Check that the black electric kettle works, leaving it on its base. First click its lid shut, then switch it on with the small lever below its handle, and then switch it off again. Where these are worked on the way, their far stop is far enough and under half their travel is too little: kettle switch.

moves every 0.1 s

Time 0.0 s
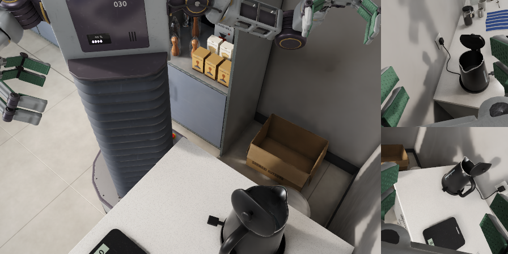C553 R434614358582557511527480406112e333657394 L577607391479541411403505525112e586674485

R499499501500500500460 L498498501
R503501499500501500460
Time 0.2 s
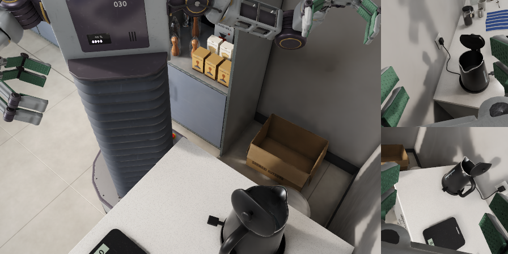C553 R434615358582557511527480406106e334657394 L577607391479542411403505525112e586673485

R509504495501503500460
R520510489502505500460
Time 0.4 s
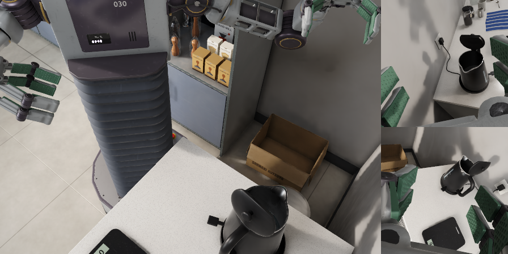C553 R436615357582557510525481405079e334657394 L577607391479542411403505525112e586673485

R531516483502507501460
R538520479503508501460
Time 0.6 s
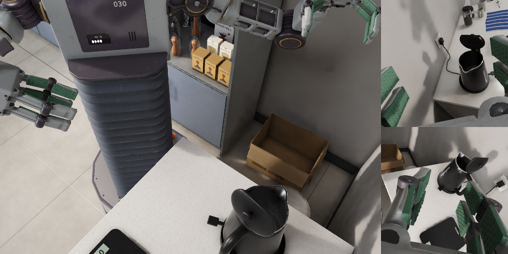C553 R444620352582557506519483403039e338657392 L577607391479542411403505525112e586673485

R541520478503509501460
R542521477503510501471 L499498502
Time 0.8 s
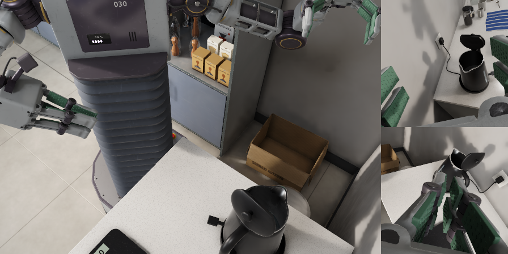C553 R454625347581558503513486402000e342658390 L577607391479542411403504525112e586673485

R542521477503510501500
R541522477503510501500 L498498502
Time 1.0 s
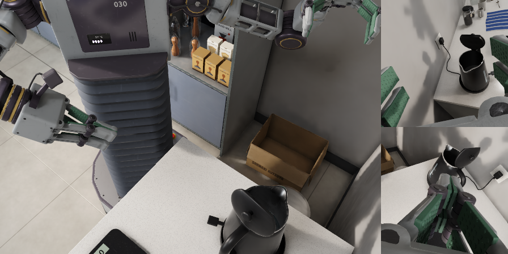C553 R463630342581559499507489401000e348658388 L577607391479542411403504525112e586673485

R541522476503510501500
R542522476502511501500
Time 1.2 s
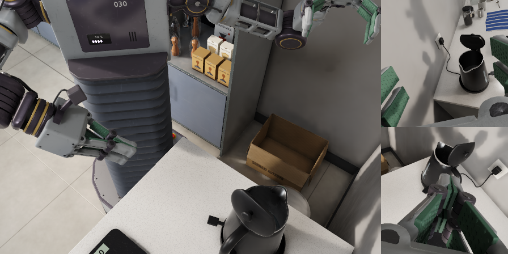C553 R472634337580560494500491400000e354657386 L577607391479542411403504525112e586673485

R543522476502511501500
R542521477503510501500
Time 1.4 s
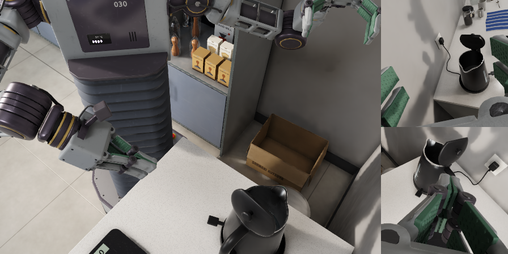C553 R481639332579561490493493401000e360657384 L577607391479542411403504525112e586673485

R542521477503510501500
R542521477503511501500
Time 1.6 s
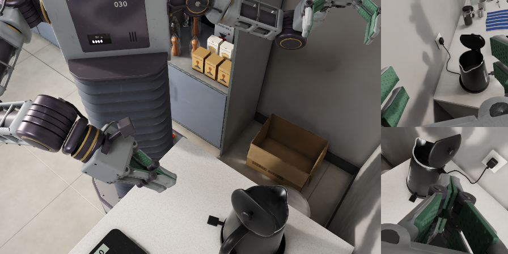C553 R491644327577562486486496401000e368656383 L577607391479542411403504525112e586673485

R542522476503511500500
R540520477502510500500
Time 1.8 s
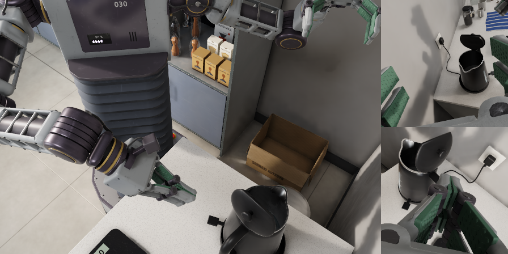C553 R500649321576563482479498402000e376655383 L577607391479542411403504525112e586673485

R538520479502509501500
R531515483502508501500
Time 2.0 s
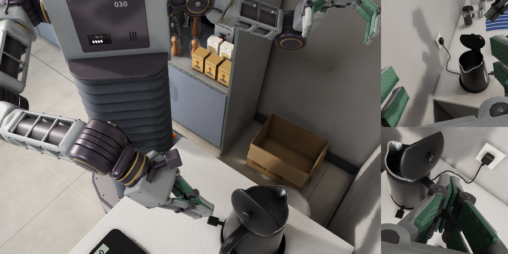C553 R508653317574564479473499404000e385653383 L577607391479542411403504525112e586673485

R521510488501506500500
R510505494500504500500
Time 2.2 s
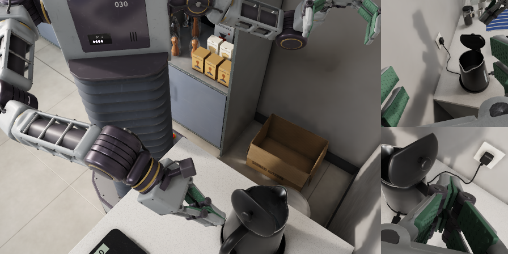C553 R512655315573564477470500405000e390652383 L577607391479542411403504525112e586673485

R502501498
R499498501
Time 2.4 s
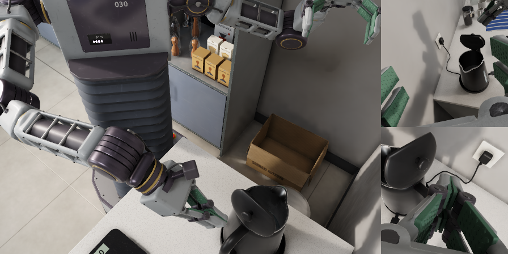C553 R513656314572565476469500405000e392651383 L577607391479542411403504525112e586673485

hold
hold
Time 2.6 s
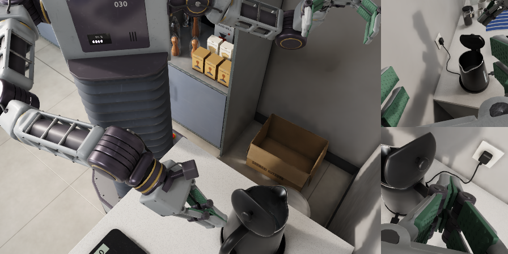C553 R512656314573565476469500405000e392651383 L577607391479542411403505525112e586673485

hold
R499498502
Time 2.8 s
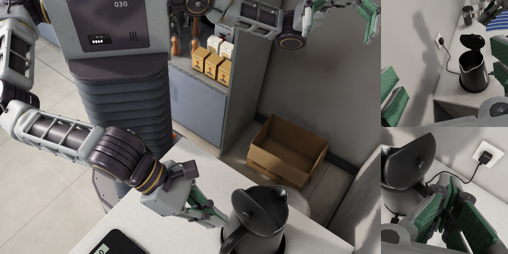C553 R513656314573565476469500405000e392651383 L577607391479542411403504525112e586673485

R498496503
hold
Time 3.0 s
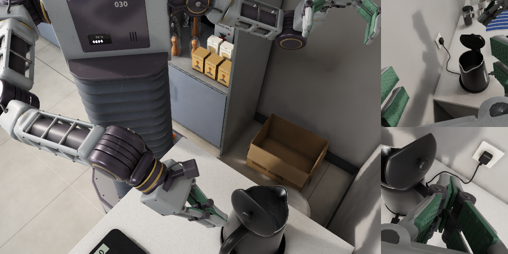C553 R513656314573565476469500405000e392651383 L577607391479542411403504525112e586673485

hold
hold
hold
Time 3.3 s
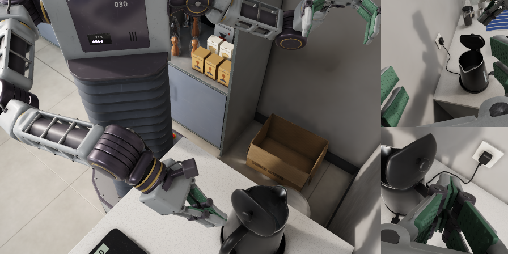C553 R512655315573564476469500405000e391651383 L577607391479542411403504525112e586673485

R507499502
R516501502
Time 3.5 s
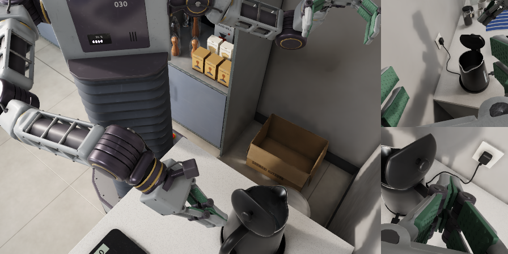C553 R513655314573564476469500405000e393651384 L577607391479542411403504525112e586673485

R525502503
R529502504
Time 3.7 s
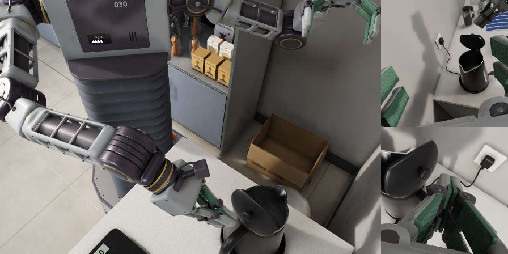C553 R519656315573564476469500405000e398650384 L577607391479542411403505525112e586673485

R532501508
R531500512
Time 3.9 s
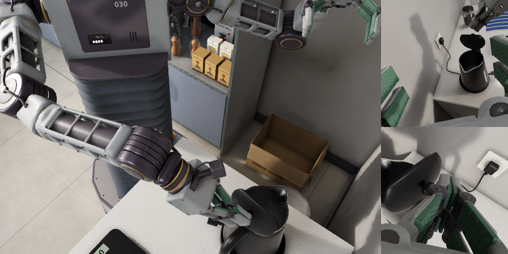C553 R526657316573565476469500405000e404648386 L577607391479542411403504525112e586673485

R529498519
R527498524
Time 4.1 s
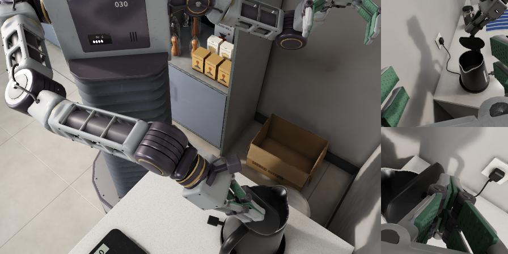C553 R533657319572565476469500405000e409646388 L577607391479542411403504525112e586673485

R527499527e521500510
R527503527e522502511
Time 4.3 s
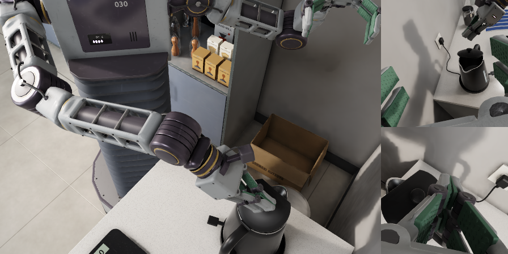C553 R539657324573564476469500405000e413646389 L577607391479542411403504525112e586673485

R525509525e520504511
R521515522
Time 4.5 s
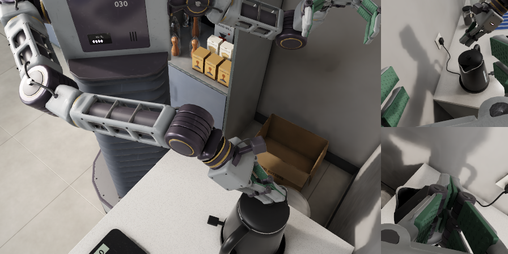C553 R543658328573564476469500405000e416647391 L577607391479542411403505525112e586673485

R513520515
R505521508
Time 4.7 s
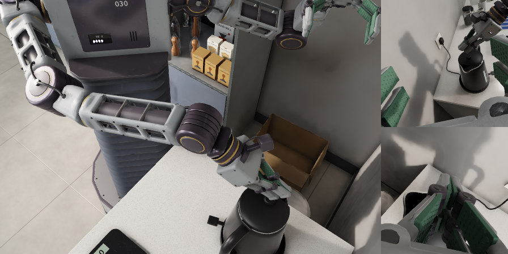C553 R548664333572565476469500405000e418649392 L577607391479542411403504525112e586673485

R500518504
R498512502
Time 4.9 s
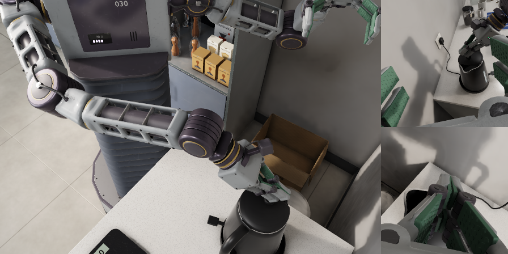C553 R549668333573564476469500405000e418651393 L577607391479542411403504525112e586673485

R498510502
R498513501
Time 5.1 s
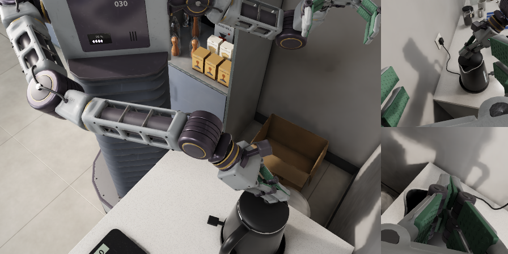C553 R549669334573564476469500405000e418652393 L577607391479542411403505525112e586673485

R497512501
hold
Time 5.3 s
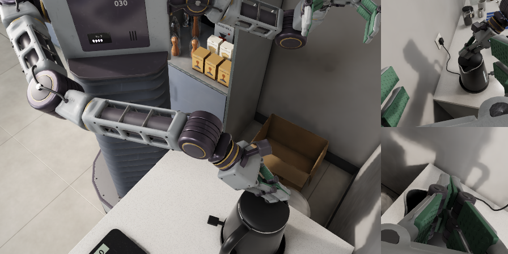C553 R549669334574563475469499405000e417653392 L577607392479541411403505525112e586673485

hold
hold
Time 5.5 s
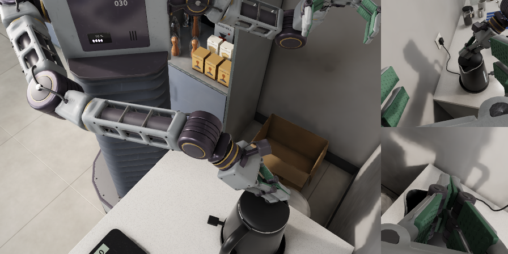C553 R549669334574562475469499405000e417653392 L577607391479541411403505525112e586673485

R496503499
R493495500502501503540
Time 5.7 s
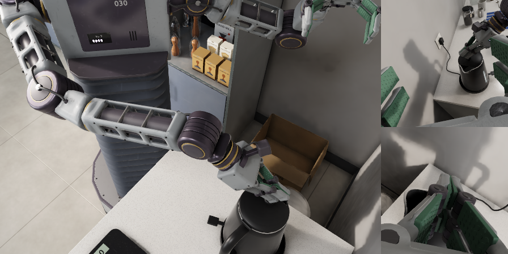C553 R549669334574563475469499405000e417653392 L577607391479542411403505525112e586673485

R481489505
R467486510501500502500
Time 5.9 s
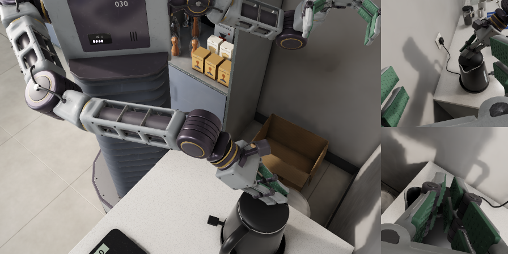C553 R548668334572565476468500405010e415652391 L577607391479542411403504525112e586673485

R454489512501500503500
R449494514501500503500
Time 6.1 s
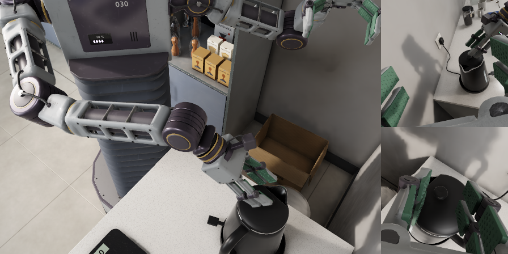C553 R538666336571566476468500405046e405654387 L577607391479542411403504525112e586673485

R448504514501499504500
R451514514502499504500e459518495
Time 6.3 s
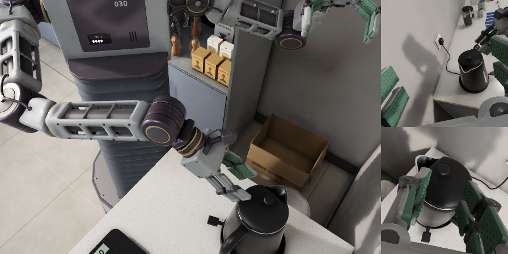C553 R527666339570568476468499405046e395656385 L577607391479541411403505525112e586673485

R459528511502500503500e465523499
R469540509501500503500e472525503
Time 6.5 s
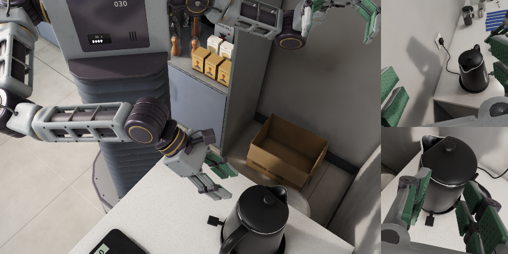C553 R518672341568569477468500405046e386661385 L577607391479542411403504525112e586673485

R479548506501499502500
R487550504
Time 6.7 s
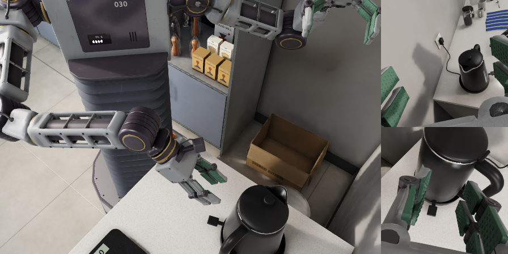C553 R514679342567570477468499405046e381667386 L577607391479542411403504525112e586673485

R493553502
R497553502
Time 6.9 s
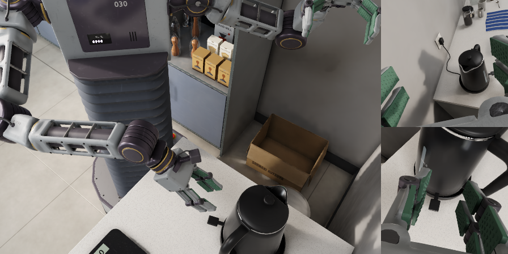C553 R512690343567571478468500405046e379672387 L577607391479542411403504525112e586673485

R499551501
R500547501
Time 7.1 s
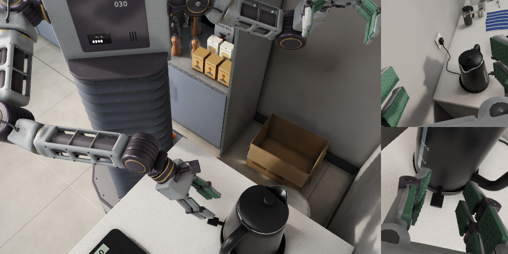C553 R512705343567571478469500405046e378677389 L577607391479542411403504525112e586673485

R500537501
R499526501
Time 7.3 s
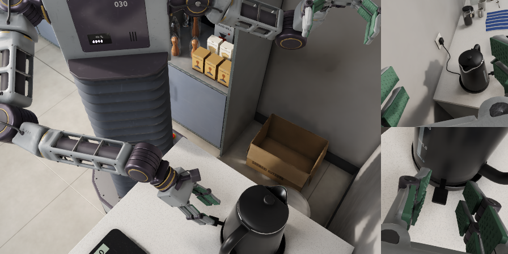C553 R513714343567571478469500405046e379680391 L577607391479542411403504525112e586673485

R499513501
hold
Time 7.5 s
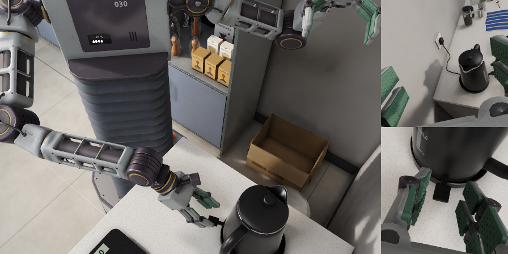C553 R513717343567571478469500405046e379682392 L577607391479542411403504525112e586673485

hold
hold
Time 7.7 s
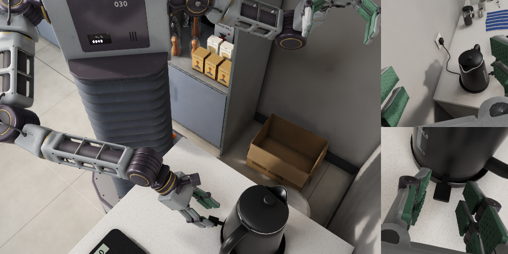C553 R513718343567571478469500405046e379682392 L577607391479542411403504525112e586673485

R502501500500500500494
R506505499
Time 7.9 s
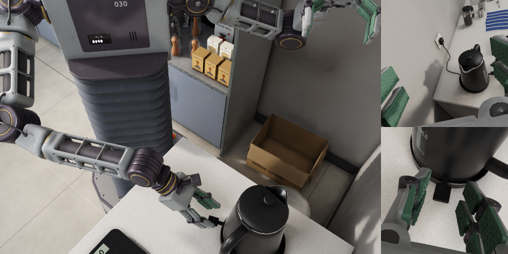C553 R514718342567571478469500405044e380682392 L577607391479542411403505525112e586673485

R508508498
R508509498
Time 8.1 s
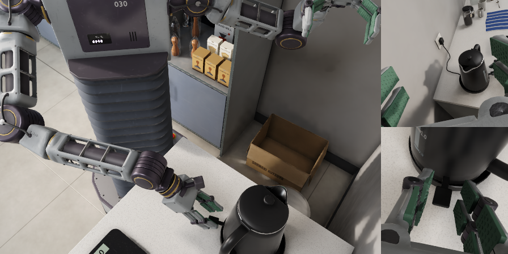C553 R515720342567571478469500405040e382682392 L577607391479542411403504525112e586673485

R507508499
R506506500
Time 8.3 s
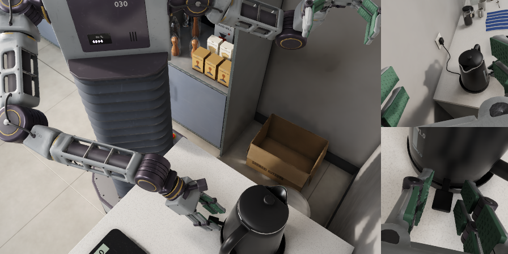C553 R518723341567571478469500405040e384682393 L577607391479542411403504525112e586673485

R503502500
hold
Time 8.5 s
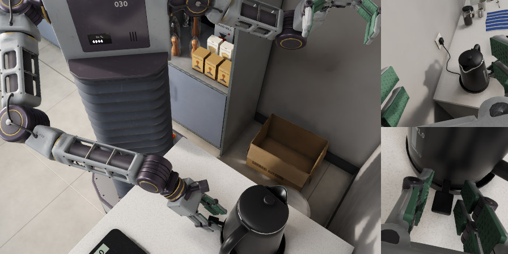C553 R518723341567571478469500405040e385683393 L577607391479542411403504525112e586673485

R499498501
R498498501500500500477
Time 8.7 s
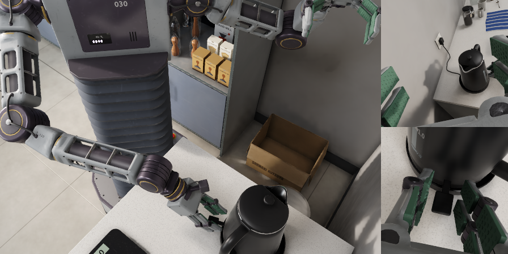C553 R518723341567571478469500405040e385683393 L577607391479542411403504525112e586673485

hold
R499498501
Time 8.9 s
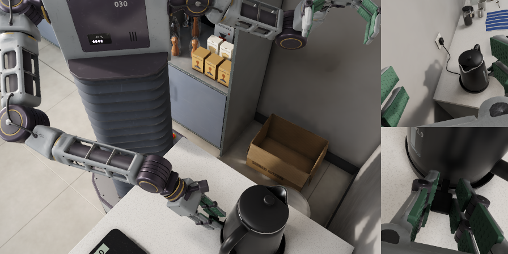C553 R518723341567571478469500405026e385683393 L577607391479542411403504525112e586673485

hold
R499499501499499499500
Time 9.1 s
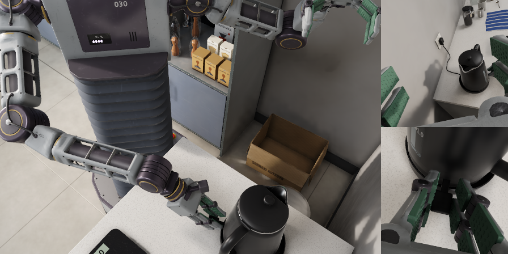C553 R518723341567571478469500405026e385682393 L577607391479542411403504525112e586673485

R499500501498500496500
R498502501497500492500
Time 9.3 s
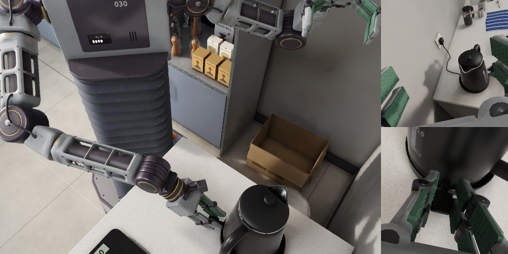C553 R518723341569569477469500405026e384683393 L577607391479542411403504525112e586673485

R498504501496500489500
R498505501496500488500
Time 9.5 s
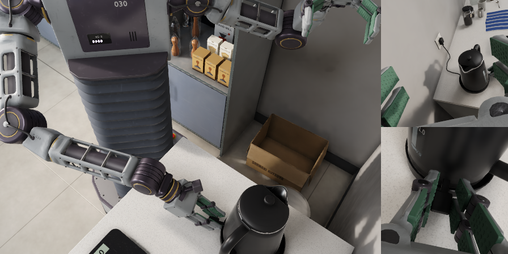C553 R518724341576560475469500405026e381687395 L577607391479542411403505525112e586673485

R498506501496500488500
R498506501497500490500
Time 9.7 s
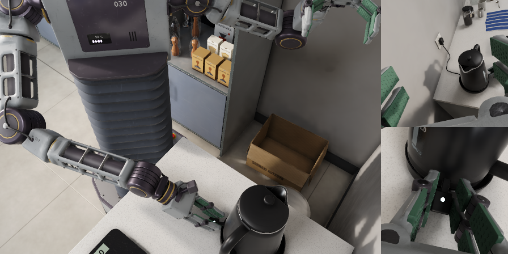C553 R518726341581553474469500405026e379691397 L577607391479542411403505525112e586673485

R498503501498500495500
hold
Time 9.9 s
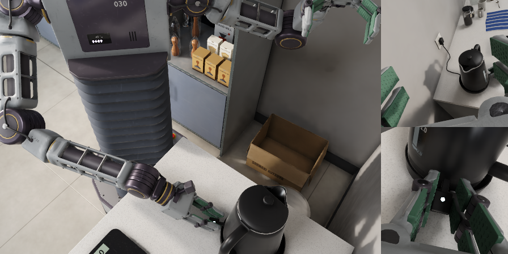C553 R517726341583550473469500405026e377692398 L577607391479542411403505525112e586673485

hold
R499498501501500505500
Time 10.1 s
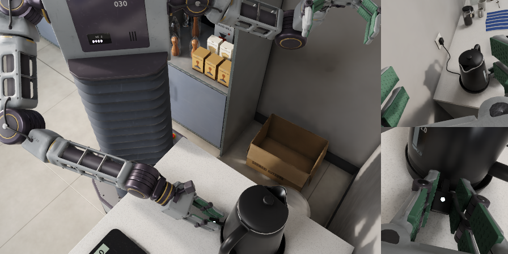C553 R518726341582550473469500405026e377692398 L577607391479542411403504525112e586673485

R500495501503500510500
R500494501504500513500
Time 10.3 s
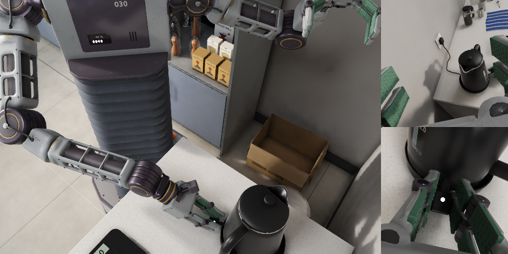C553 R518725341577558475469500405026e379690397 L577607391479542411403504525112e586673485

R500492501504500513500
R500492501504500511500
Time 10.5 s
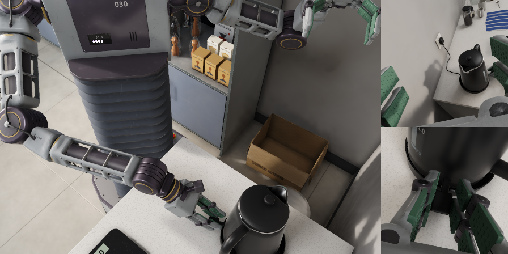C553 R518724341571566476469500405026e382686395 L577607391479542411403504525112e586673485

R500493501504500509500
R499495501502500505500
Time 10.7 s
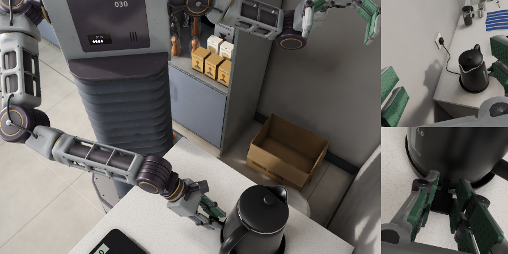C553 R518723341566572478469500405026e385683393 L577607391479542411403504525112e586673485

R499496502
hold
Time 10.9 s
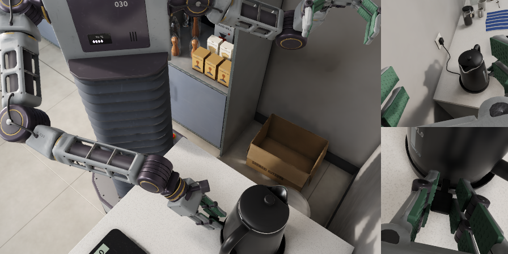C553 R518723341566572478469500405026e386682393 L577607391479542411403504525112e586673485

hold
R499498502500500499514
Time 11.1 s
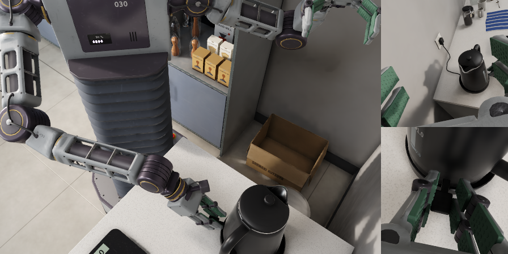C553 R518723341566572478469500405026e386682393 L577607391479542411403504525112e586673485

hold
R498498501
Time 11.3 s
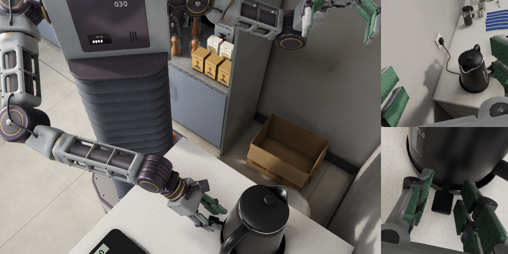C553 R518723341567571478469500405040e386682393 L577607391479542411403505525112e586673485

R498498500500500500500
R496496501500500500520
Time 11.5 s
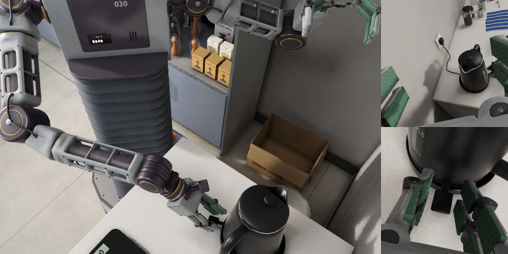C553 R518723341567571478469500405042e385682393 L577607391479542411403504525112e586673485

R492492503
R486486505500500500540
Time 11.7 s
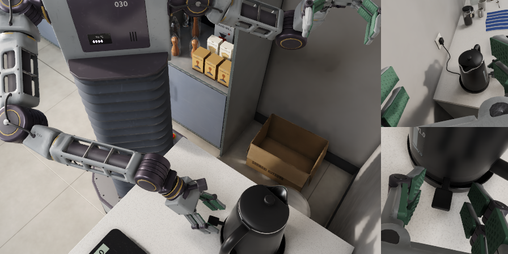C553 R516721342567571478469500405062e384682392 L577607391479542411403504525112e586673485

R480481507500500500540
R475475509500500500540
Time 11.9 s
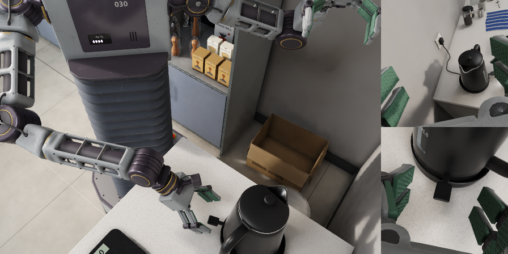C553 R512717343567571478469500405094e380682392 L577607391479542411403504525112e586673485

R471471510500500500527
R471468510
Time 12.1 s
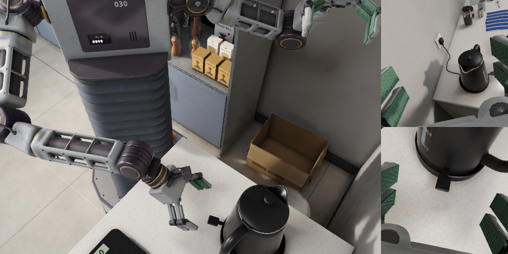C553 R506711345567571478469500405112e373681391 L577607391479541411403504525112e586673485

R472470509
R477475508
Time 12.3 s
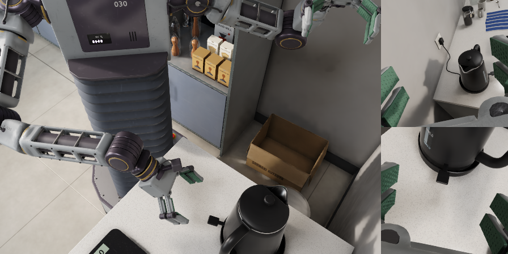C553 R500705347567571478469500405112e367679391 L577607391479541411403505525112e586673485

R483482506
R490489504
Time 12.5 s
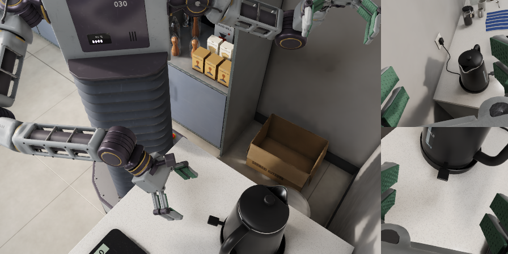C553 R497702348567571478469500405112e364678391 L577607391479541411403504525112e586673485

hold
R499497502
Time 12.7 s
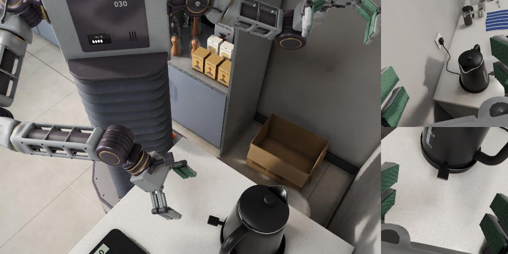C553 R497702348567571478469500405112e363677391 L577607391479542411403504525112e586673485

hold
hold
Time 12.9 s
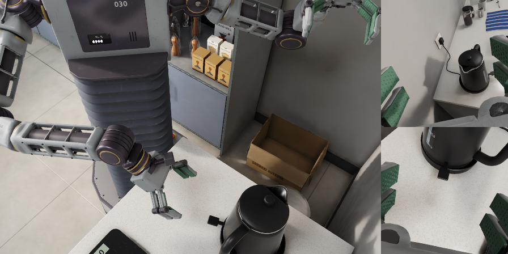C553 R497702348567571478469500405112e363677391 L577607391479542411403504525112e586673485

hold
hold
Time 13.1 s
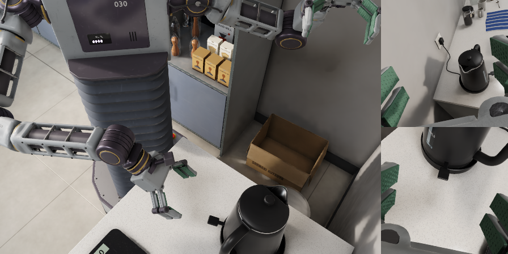C553 R497702348567571478469500405112e363677391 L577607391479542411403504525112e586673485

hold
hold
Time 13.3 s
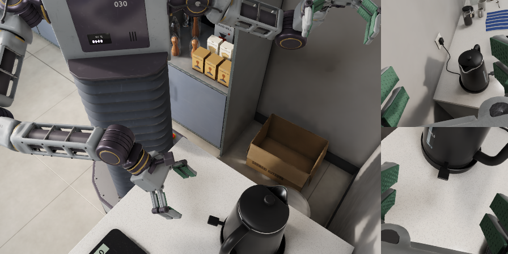C553 R497702348567571478469500405112e363677391 L577607391479542411403504525112e586673485

hold
hold
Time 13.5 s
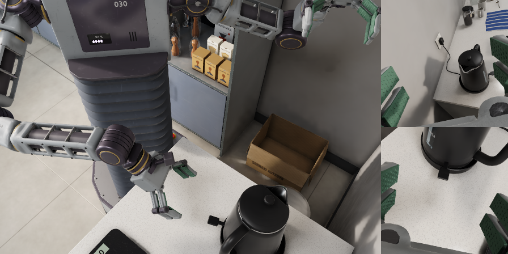C553 R497702348567571478469500405112e363677391 L577607391479542411403504525112e586673485

done
